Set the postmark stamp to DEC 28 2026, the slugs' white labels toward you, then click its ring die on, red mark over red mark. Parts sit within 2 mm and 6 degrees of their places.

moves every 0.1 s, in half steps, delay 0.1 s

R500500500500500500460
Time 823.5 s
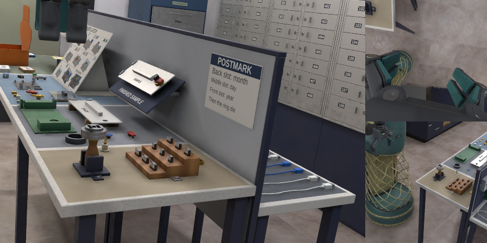C514 R459511393499600500534500406112e356414441

R500502509500500500460e496496491
R503508521500498500460e492490479
R506516541500498500460e496494491
R512528567500498500467e498504510
R515536588e500502504
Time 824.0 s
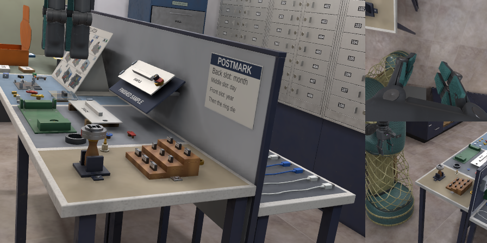C514 R460514399499600500535500406047e355413439

R517538596500498500500e504502505
R516538594502496499500e508502498
R517540598e511508510
R518538600502498499500e517508508
R519540602500496500500e520508506
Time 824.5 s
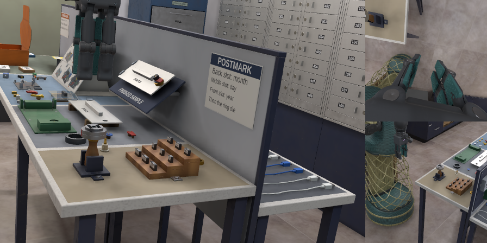C514 R466526428499600499538500407038e358415442

R517540598502496499500e526508499
R517540596502496499500e529510495
R517538598502496499500e533510491
R518538600502496499500e536516501
R519540597502496499500e541518503
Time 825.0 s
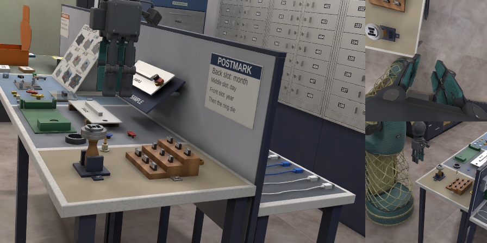C514 R470537456499600499541500409038e367419443

R517540598e542522509
R517540598502496499500e544526508
R517540598e544530514
R519540597502496499500e546532514
R519540597e543538526
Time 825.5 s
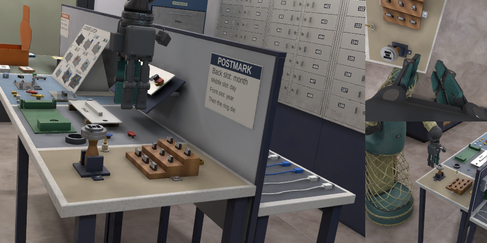C514 R475549483499600499545500410038e379427448

R519540597502498499500e545542525
R517540598501498497500e545544525
R517540598501496497500e549548523
R517540598e548552526
R519540597502498499500e550556527
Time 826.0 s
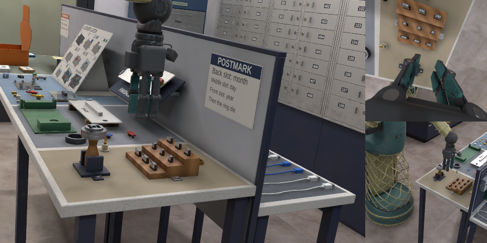C514 R479559508500600499547500412038e389437454

R517540598e546562531
R518544593e547566529
R516548585e545570530
R514552562e533560528
R506556532e526544517
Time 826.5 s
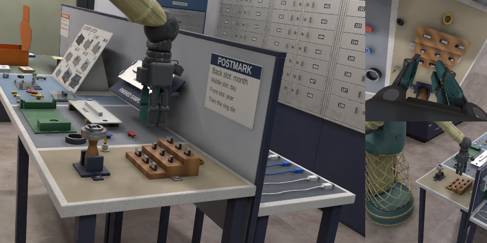C514 R484571533500600500547500412038e402455463

R502546510e524528500
R503530501e522516490
R502516499e514508491
hold
R497500499
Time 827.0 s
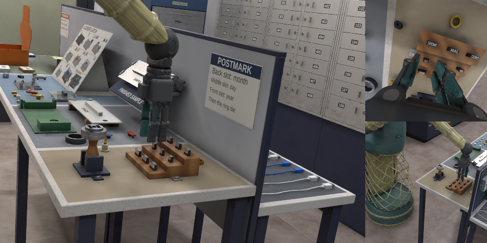C514 R485581536500600500547500412038e407463464

hold
hold
hold
hold
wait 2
R496510502498498501500
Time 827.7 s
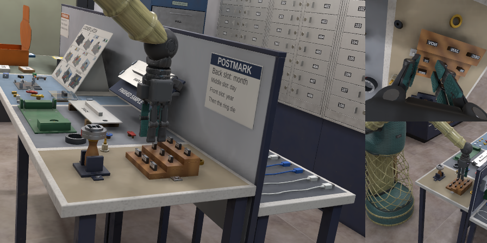C514 R484580535500600500547500412038e407462464

R493520503
R495524503
R497522499
R499514498
R500506500
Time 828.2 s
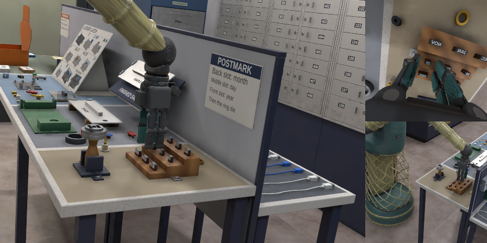C514 R483586536500600499548500412038e408465465

hold
R498498501500500500463
hold
hold
R500500500
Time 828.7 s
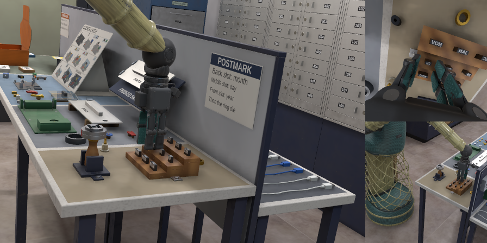C514 R483586536500600499548500412036e408465465

hold
hold
hold
hold
R500486500
R499470498
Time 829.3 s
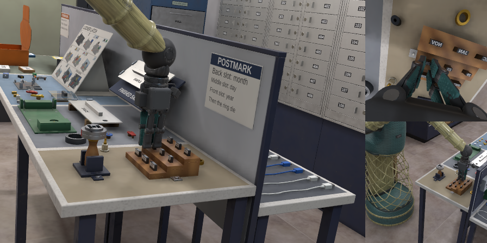C514 R483585536500600499548500412014e408465465

R489444490
R477428480
R457430461
R439442445
R431450438
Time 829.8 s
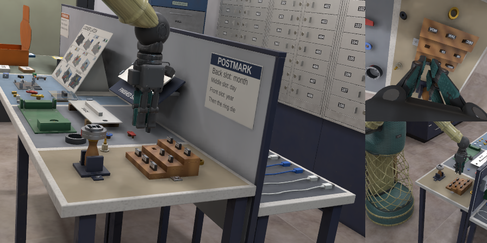C514 R475569528501600500548500412014e399448457

R429452434
R429458434
R429464434
R434480440
R441496446
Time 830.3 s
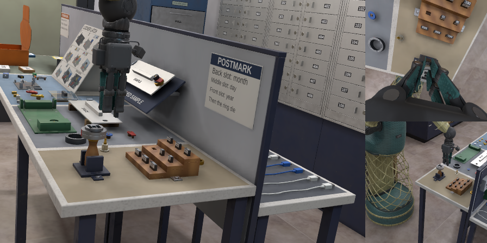C514 R456558510501600500548500412014e384428444

R456510459
R468516471
R484518485
R494516496
hold
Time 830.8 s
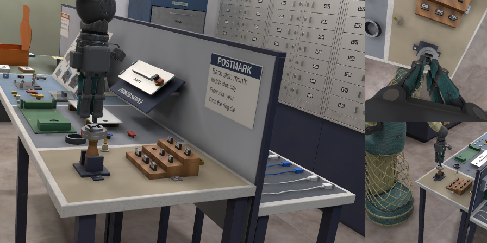C514 R448562503500600499548500412014e381425441

hold
hold
R500500500
hold
hold
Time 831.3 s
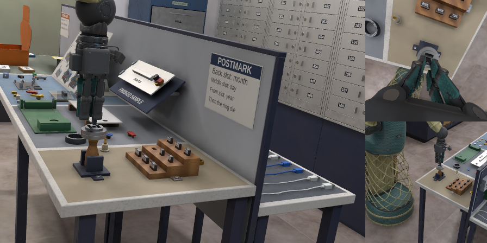C514 R448562503500600499548500412014e381425441

hold
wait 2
R502502499504500503500
R502504499506500504500
R502506499505500502500
R499506498
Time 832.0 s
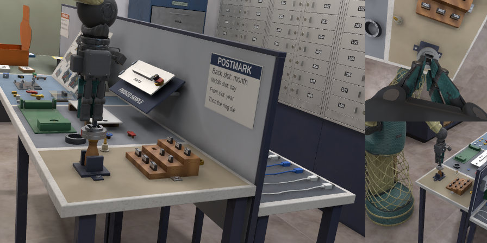C514 R449563503498600503548503412014e384426439

R498504501
R500502500
R500502500
hold
hold
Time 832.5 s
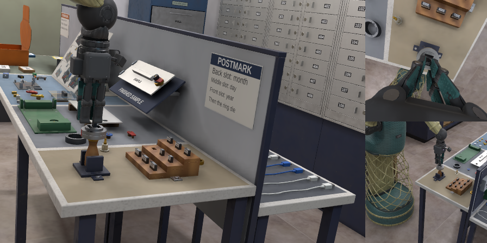C514 R449564503498600503548503412014e384426439

hold
R500504500
R500510500
R500512500
R500510500
R500506500
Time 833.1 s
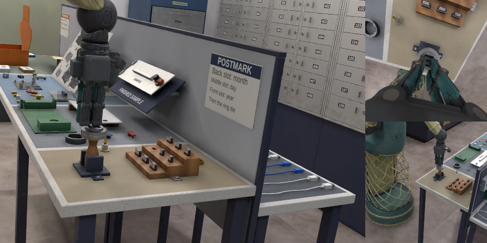C514 R449566503498600503548503412014e385427439

R500504500500500500511
hold
hold
hold
hold
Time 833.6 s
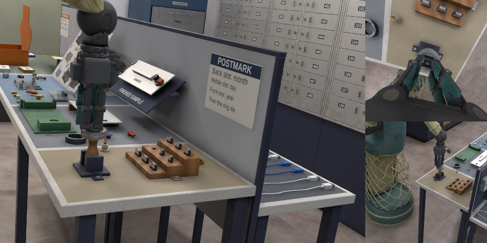C514 R449567503498600503548503412025e385427440

hold
R500486500500500500513
R505472502
R531468510e508502494
R562474519497502499500e529520504
R588492527e545538516
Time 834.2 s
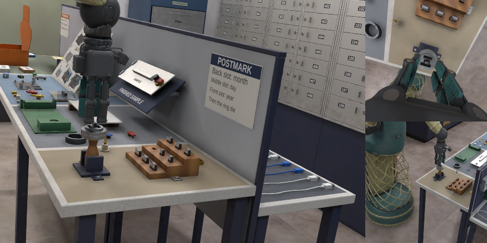C514 R453561504498600502548503412038e387428439

R598506529
R600516530499498498500
R600524528
R600530528499500498500
R600532528
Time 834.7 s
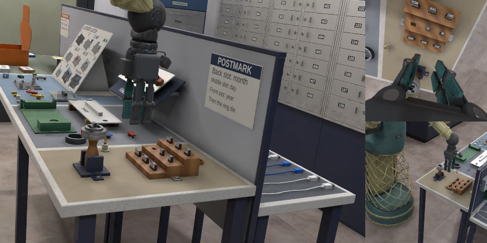C514 R480564512498600501548501412038e404446446

R594532526499500498500
R587532525498500496500
R568534521
R545534516
R523528507
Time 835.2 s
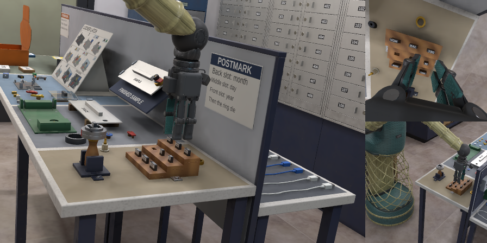C514 R502573518499600499547500412038e415463452

R507522501
R500510500
hold
R498500501
hold
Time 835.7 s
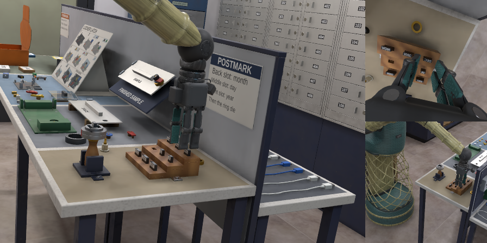C514 R505578519500600500547500412038e418468454

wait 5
R500508500
R500516500
R500520500
R499518498
R499510498
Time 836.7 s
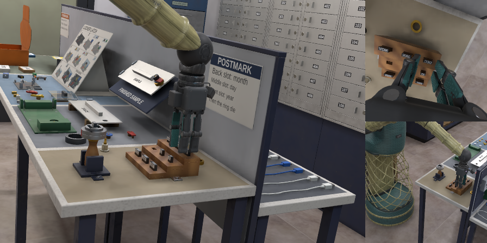C514 R505581519500600499547500412038e419470454

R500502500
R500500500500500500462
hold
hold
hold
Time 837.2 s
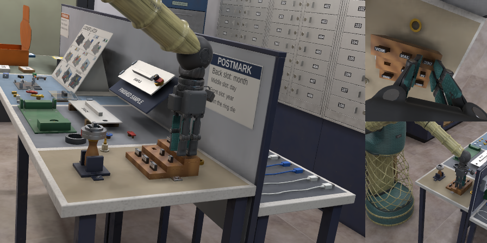C514 R505582519500600499547500412021e419470454

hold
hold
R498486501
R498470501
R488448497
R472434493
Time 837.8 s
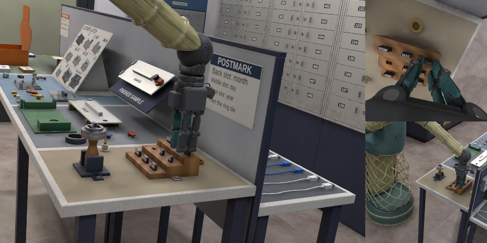C514 R505578519500600500547500412022e417466453

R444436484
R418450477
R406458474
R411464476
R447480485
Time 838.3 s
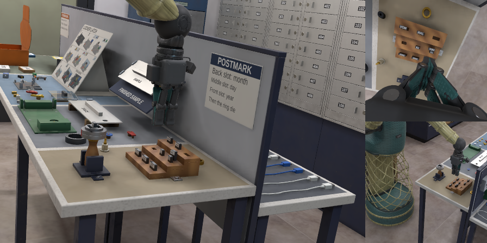C514 R488564514500600500548500412000e405448449

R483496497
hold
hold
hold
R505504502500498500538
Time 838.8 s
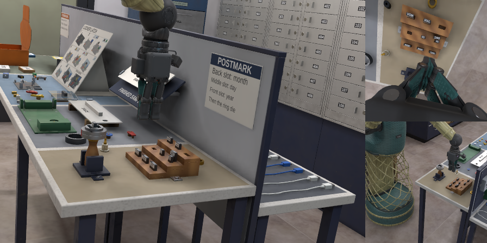C514 R482562513500600499548500412000e401443447

R518514505500496500500
R535528508500496500500
R545536510500494500500
R550544512500494500500
R550548512502494499500
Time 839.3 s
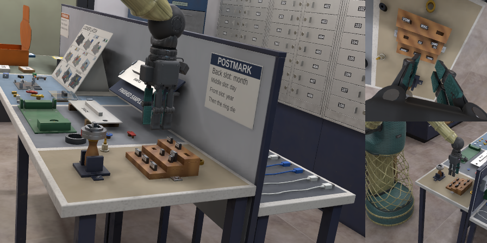C514 R488567514499600499551500414038e406449449

R535546508501494497500
R520538504
R508524503500498500500
R501516502
R499508498
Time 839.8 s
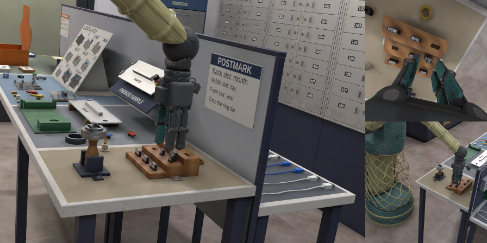C514 R497578516499600500554500416038e414461451

hold
hold
hold
hold
hold
hold
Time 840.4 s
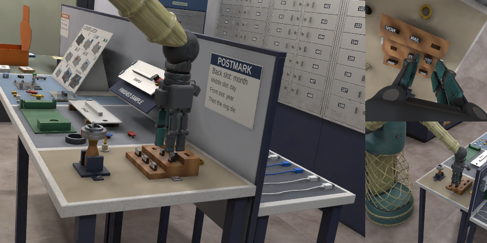C514 R496579516499600500554500416038e414461451

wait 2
R501510502
R503518501501498497500
R503520501
R500518500
R498512501
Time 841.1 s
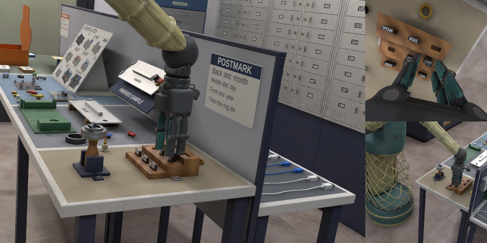C514 R497583516500600500555500417038e415463452

hold
hold
R500502500500500500462
hold
hold
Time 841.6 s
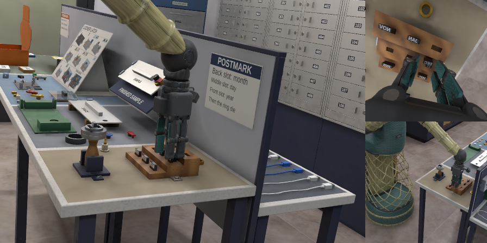C514 R497584516501600500555499416027e415463452

hold
hold
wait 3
R500488500
R498470501
R486442498
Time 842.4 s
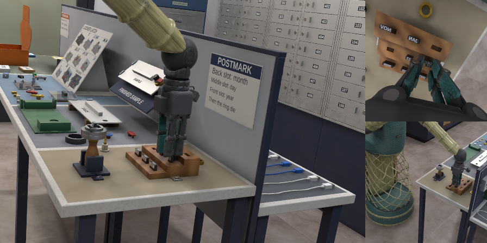C514 R497582516501600500555500417021e415462452

R468424493
R441426483500504500500
R417440479499506503500
R407446477499506503500
R405448476499506503500
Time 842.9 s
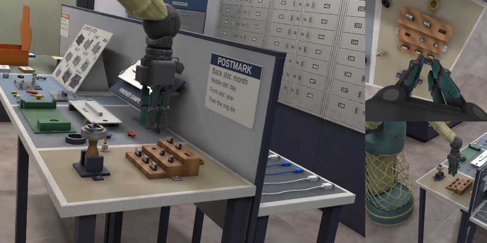C514 R480563512501600500552500415021e400441446

R402456475499506503500
R402466475500506500500
R409484476500506500500
R422502479
R448522487
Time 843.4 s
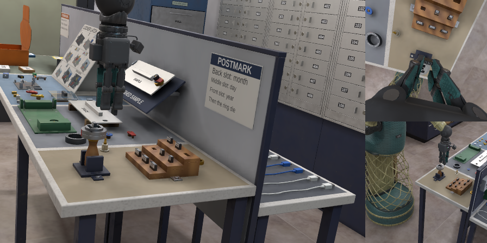C514 R455556505501600500548500412021e381425441

R471534494499500503500e503502501
R488530499
R497520499
hold
R498502501
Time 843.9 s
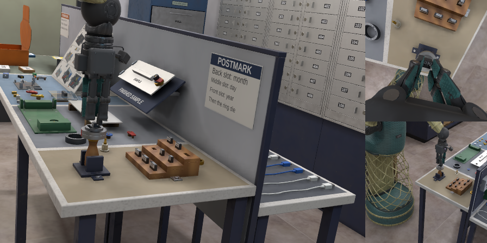C514 R451562504500600500548500412021e382426442

hold
R500500500
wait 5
R497502499499500498500
R497504499
R498504501499502498500
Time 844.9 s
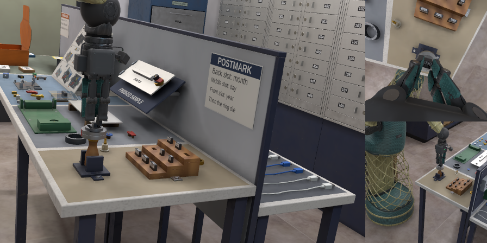C514 R451563504501600500548500412021e382426442

R500504500
R500504500
R500504500
hold
R500504500
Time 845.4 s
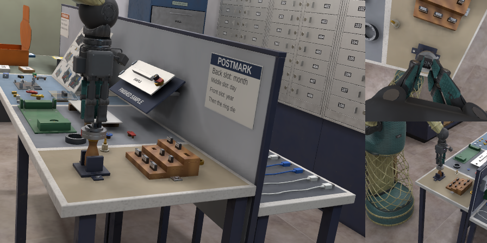C514 R451563504501600500547499412021e382426443

hold
hold
R500500500501498502500
R500496500503498501500
hold
hold
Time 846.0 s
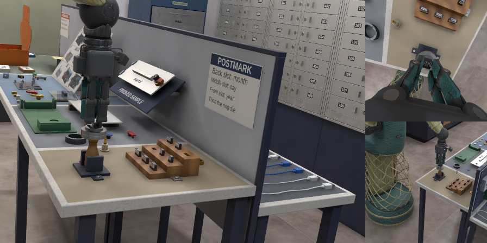C514 R451563504501600501548500412021e382426442

R498502501
R500504500
R500504500
R500504500
hold
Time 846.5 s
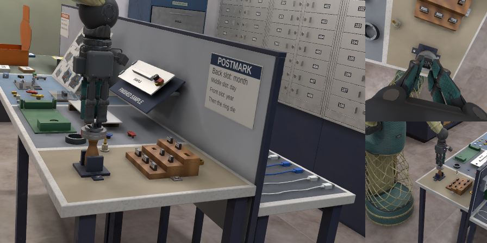C514 R451564504501600501548500412021e382426442

hold
hold
R500504500
R500510500
R500512500
R500510500
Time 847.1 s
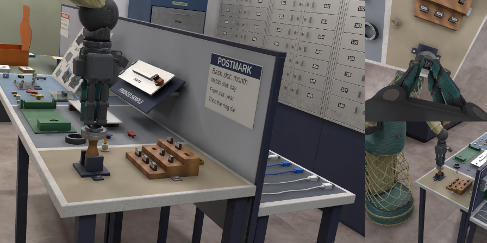C514 R451565504501600501548500412021e383427442

R500506500
R500502500500500500511
R500500500
hold
hold
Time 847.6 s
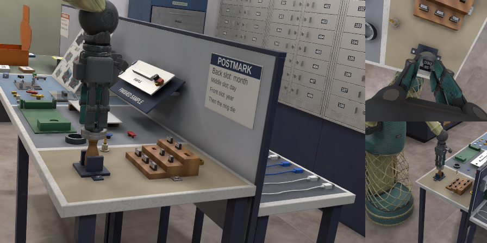C514 R451567504501600501548500412032e384428443

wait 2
R500488500500500500506
R504476503
R522470514
R548474526
R571492537498500501500
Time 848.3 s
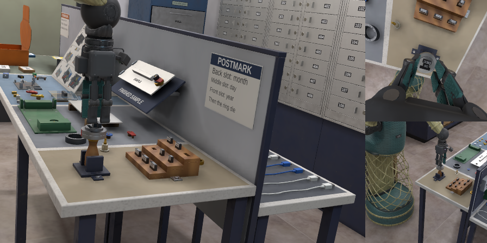C514 R454561506501600501548500412038e385428443

R580514542
R572542541
R563562535500500500500
R553572528
R542572524
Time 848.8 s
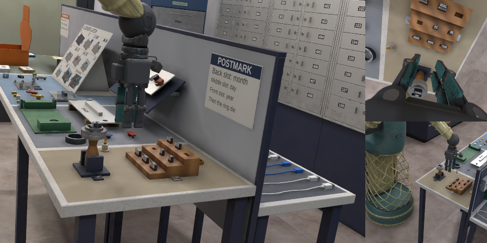C514 R473571516500600500548500412038e400445452

R527562516
R516550510
R509534505
R503522501500502500500
R500510500
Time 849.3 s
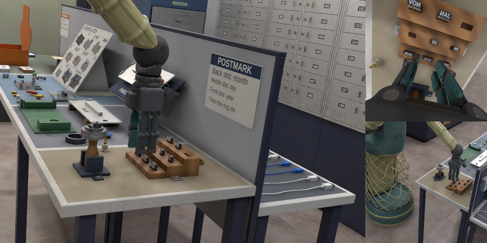C514 R479585519500600500548500412038e406455457

hold
hold
hold
hold
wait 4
R498508501
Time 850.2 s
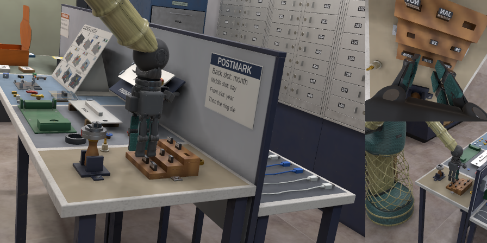C514 R479586519500600500547500412038e406455457

R497516499500498500500
R497520499
R500518500
R500512500
hold
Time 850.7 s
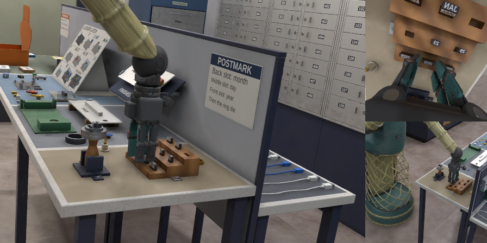C514 R479590519500600500548500412038e407457458

hold
R500500500500500500462
hold
hold
hold
hold
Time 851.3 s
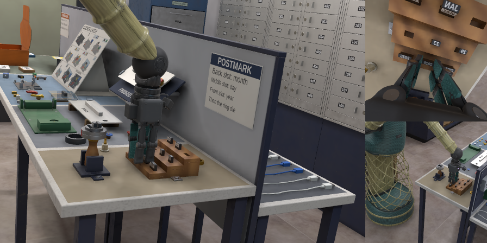C514 R479590519500600500548500412027e407457458

hold
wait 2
R498486501
R497470499
R491444495
R482424491
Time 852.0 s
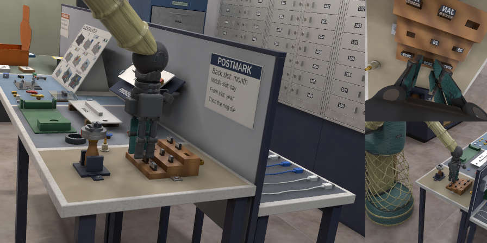C514 R478584519500600500548500412027e405453456

R465416481
R445420473500500500500
R436424468
R435426465
R428438461e443436454
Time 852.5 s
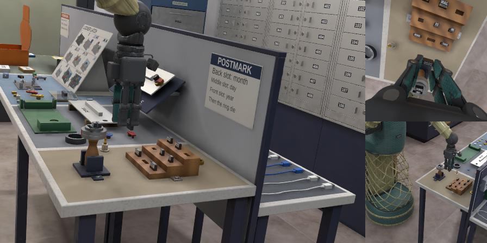C514 R466564513501600500548500412027e393438449

R424456461
R427480462
R435502466
R456522477
R477532489
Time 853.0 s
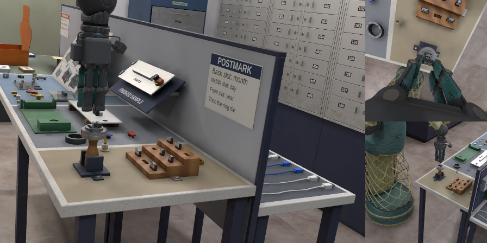C514 R448557503501600500548500412027e379423439

R492528497
R497520499
hold
hold
hold
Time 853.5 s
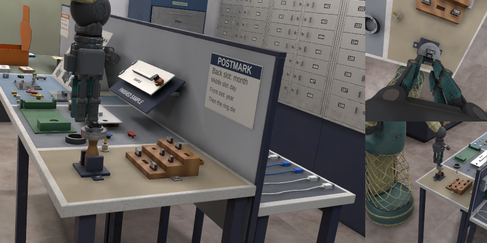C514 R446563501500600500548500412027e379424440

hold
hold
R500500500
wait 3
R501502502
R503504501
R503506501
R500506500
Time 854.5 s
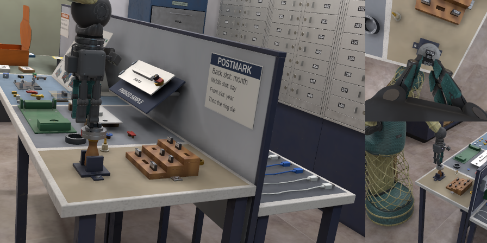C514 R446564502500600500548500412027e380425441

R500504500
R500502500
R500502500
hold
hold
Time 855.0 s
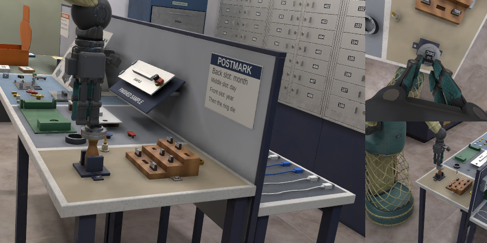C514 R446564502500600500548500412027e381425441

hold
R500504500
R500510500
R500512500
R500510500
R500506500
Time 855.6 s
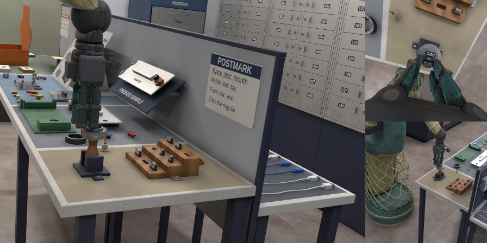C514 R446567502500600500548500412027e381426442

R500502500500500500511
hold
hold
hold
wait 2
R500488500
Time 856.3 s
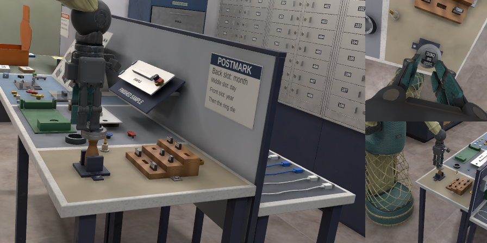C514 R446567502500600500548500412038e382426442

R498476505500502500500
R496470533500508500500
R494472558500512500500
R496484544e508506503
Re538506462
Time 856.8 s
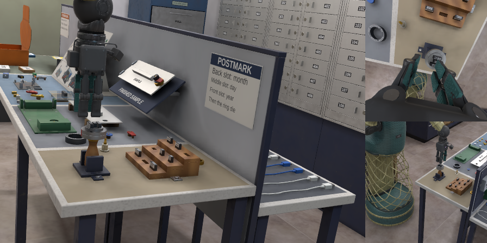C514 R445561510500600499543499410038e379426445

Re550508446
Re551510445
Re553514444
Re552518447
R500502500e550522447
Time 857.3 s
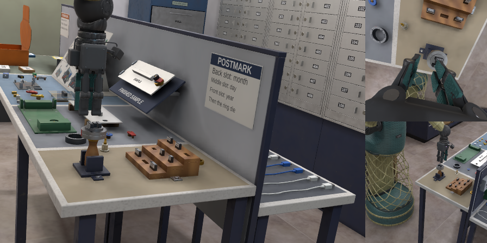C514 R446561510500600500543500410038e393429430

Re552526447
Re553530448
Re553532448
Re554538450
Re554542450
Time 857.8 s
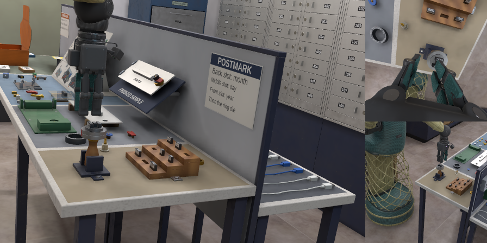C514 R446561510500600500543500410038e407437416

Re552546451
Re551550454
Re552554456
R498500501500500500538e551558458
R498502528500510500500e533544500
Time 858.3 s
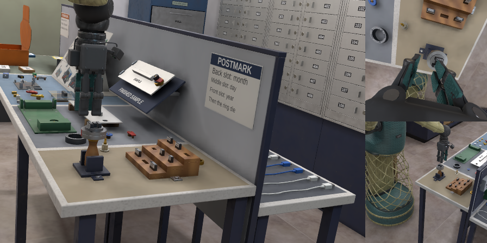C514 R446561510500600500543500410038e419448406

R494502571500524500500e508520560
R486506602500534500500e491504597
R479516605500542500500e484502607
R474530594500544500500e481506604
R469544585502546499500e477508601
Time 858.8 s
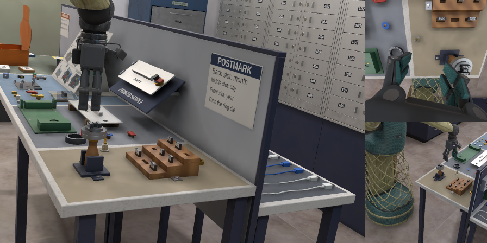C514 R442563531500600499515499401076e421454421

R461552582502546499500e473512597
R458554580501544497500e472516595
R463556571501542497500
R468556559502538499500
R478556542502530499500e492530553
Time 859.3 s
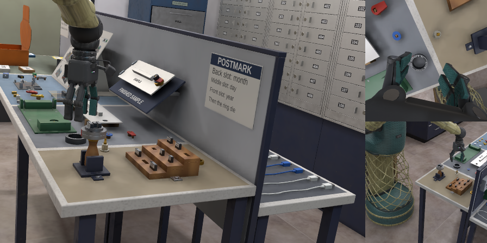C514 R431580554500600499470499405076e413460452

R490552520502522499500e508532527
R498540505503514501500
R500524500
R498512501
R498504501
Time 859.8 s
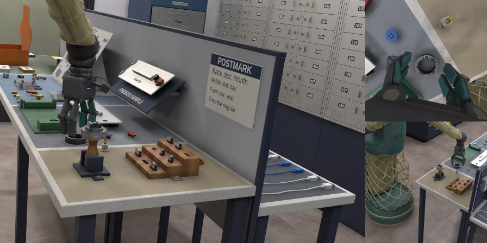C514 R430589557500600500459500409076e414465457

hold
hold
hold
hold
hold
R499508498
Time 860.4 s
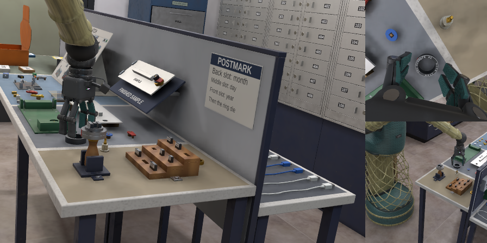C514 R430589557500600500460500409076e414465457

R498518496
R498522496
R499518498
R500512500
hold
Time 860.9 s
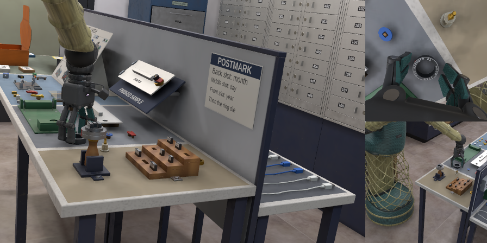C514 R430593556500600500460500409076e414467458

hold
R498500501500500500460
R498500501500500500460
R500500500500500500460
R500500500500500500460
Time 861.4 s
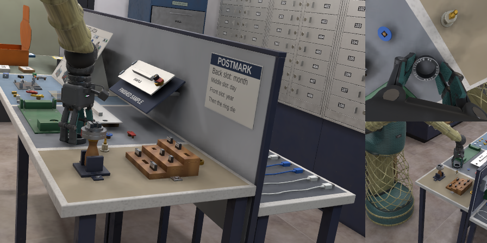C514 R430594556500600500460500409057e414467458

R500500500500500500490
R500500500500500500490
R500500500500500500490
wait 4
R500494500
R500488500500498500500e502498495
R500476500499486498500e504496489
R499466498497474499500e506494484
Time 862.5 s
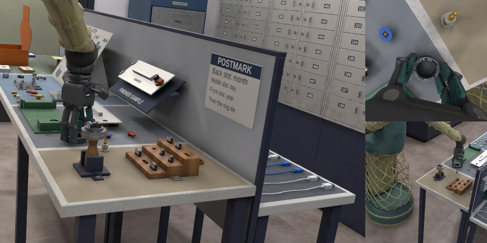C514 R430593556500600500460500408057e414467458

R499454498497462499500e506490480
R501446497497452499500e509490472
R505442487497444499500e513488463
R509442476497438499500e517488452
R514448465497434499500e522490443
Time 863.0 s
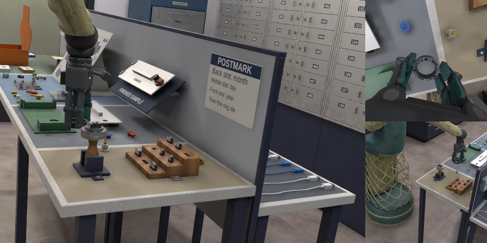C514 R430580555502600498499498400057e417464451

R516456455497430499500e525494440
R518464449496426497500e527498434
R520468449495424498500e527504434
R522470448495422498500e526506433
R522470448495422498500e525506431
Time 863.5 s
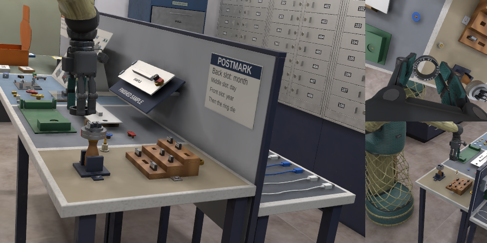C514 R436568541505600498568495427057e425463429

R521470446496422497500e524508429
R521472446497420499500e523512427
R520476444496420500500e521516428
R522482443495422498500e520518429
R522488443496426497500e518520430
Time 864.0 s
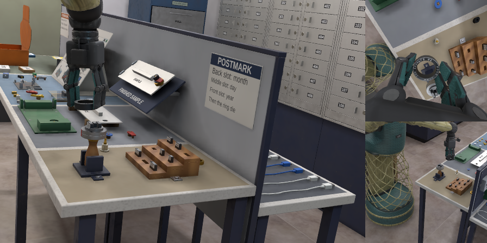C514 R442560526508600501600492495057e431467409

R522492443496430497500e516522431
R522496448497434499500e514524436
R519500451496436500500e512524441
R515502457496442497500e509522449
R514502465496450497500e508520456
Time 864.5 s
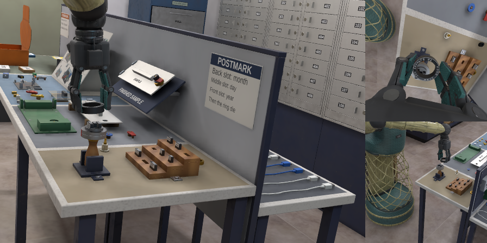C514 R448559512508600503585491552057e434472394

R512502470497458499500
R510504475498470501500
R505510482498484501500
R502512490
R501510497
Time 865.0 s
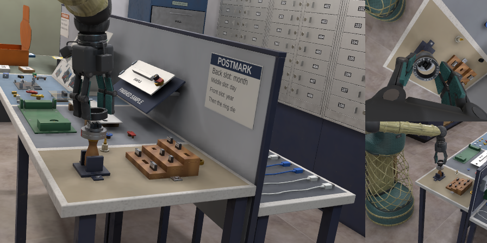C514 R451561504508600505562492578057e436476385

hold
R498502501
R498500501
hold
hold
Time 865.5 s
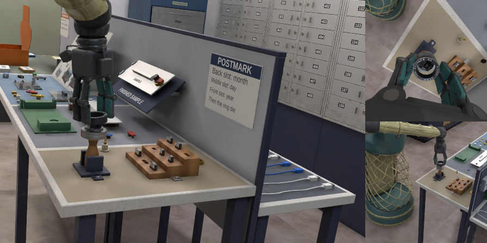C514 R451563504508600504563492578057e436477385

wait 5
R498502501502500499500
R496506500504500500500
R497512499
R500512500
R500510500
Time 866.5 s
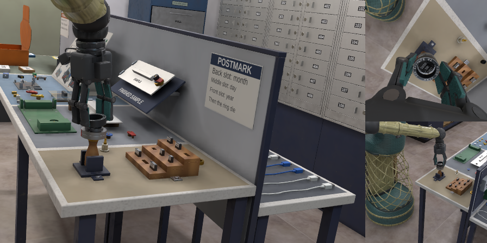C514 R450565504508600506563490577057e436477384

R500506500
R501502502
R504500503498500501500
R504502503494500507500e507514510
R502504504493500514500
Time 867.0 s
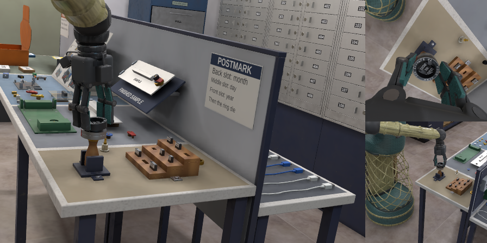C514 R451566504505600504563493578057e437479385

R501506502494500512500
R500504500496500506500
hold
hold
hold
R500500500500500500511
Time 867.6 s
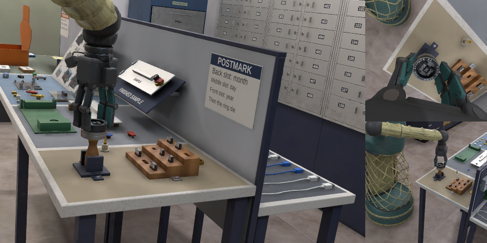C514 R451567504499600501563499578057e438481387

hold
hold
hold
R498494501
R499482503
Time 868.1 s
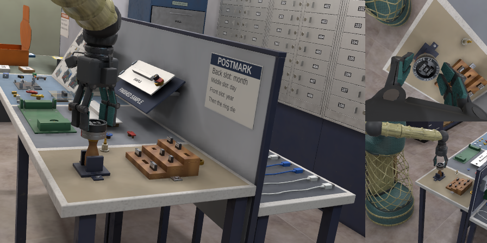C514 R451567504499600501563499578068e438481387

R501478502499500498500
R500484500
R498492501
R500498500
R500500500
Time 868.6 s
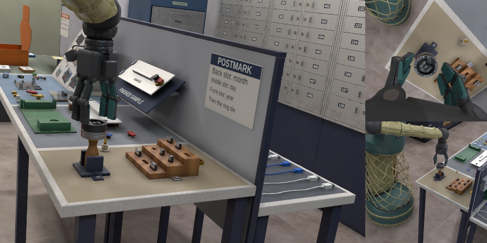C514 R451563505500600501563499578068e437479387

R500500500500500500474
hold
hold
hold
hold
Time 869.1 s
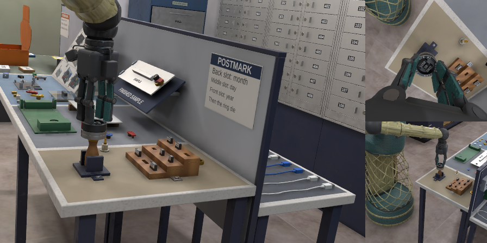C514 R451563505500600501563499578042e437479387

R498506501
R498512501
R500514500
R500520500
R500528500e507518501
R500532500
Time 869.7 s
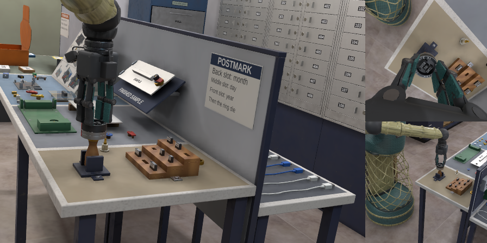C514 R451564505500600501563499578042e437479388

R500534500
R501534502
R501536502
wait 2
R501524502
R501510502
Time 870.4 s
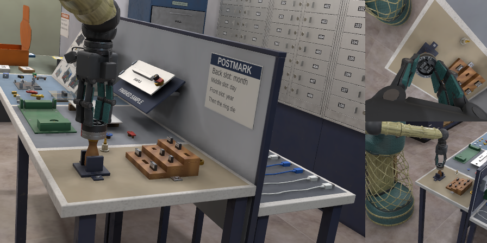C514 R451564504500600501563499578042e438480388

R500482500
R496450497502500499540e492482488
R488424494502500499540e488472484
R481420492500500500540e483466484
R478438491500500500540
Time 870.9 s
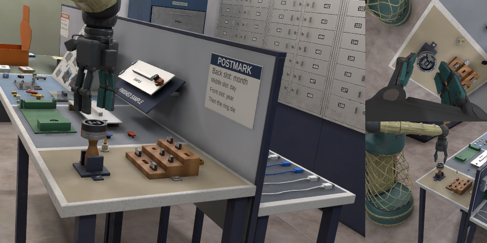C514 R450555504500600501563499578068e436476385

R478456491500500500525
R483472492
R490482494
hold
hold
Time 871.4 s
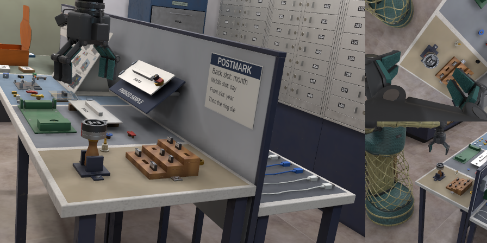C514 R446543501500600501563499578112e432469382

hold
R498500501
hold
hold
hold
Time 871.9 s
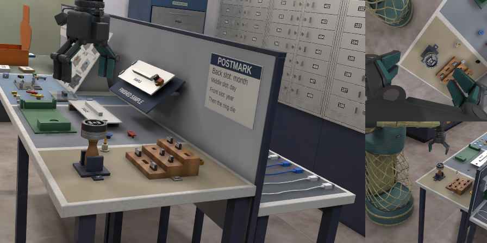C514 R445543501500600501563499578112e432469382

hold
hold
hold
hold
hold
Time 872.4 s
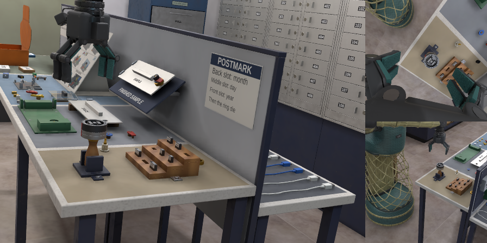C514 R445543501500600501563499578112e432469382

done
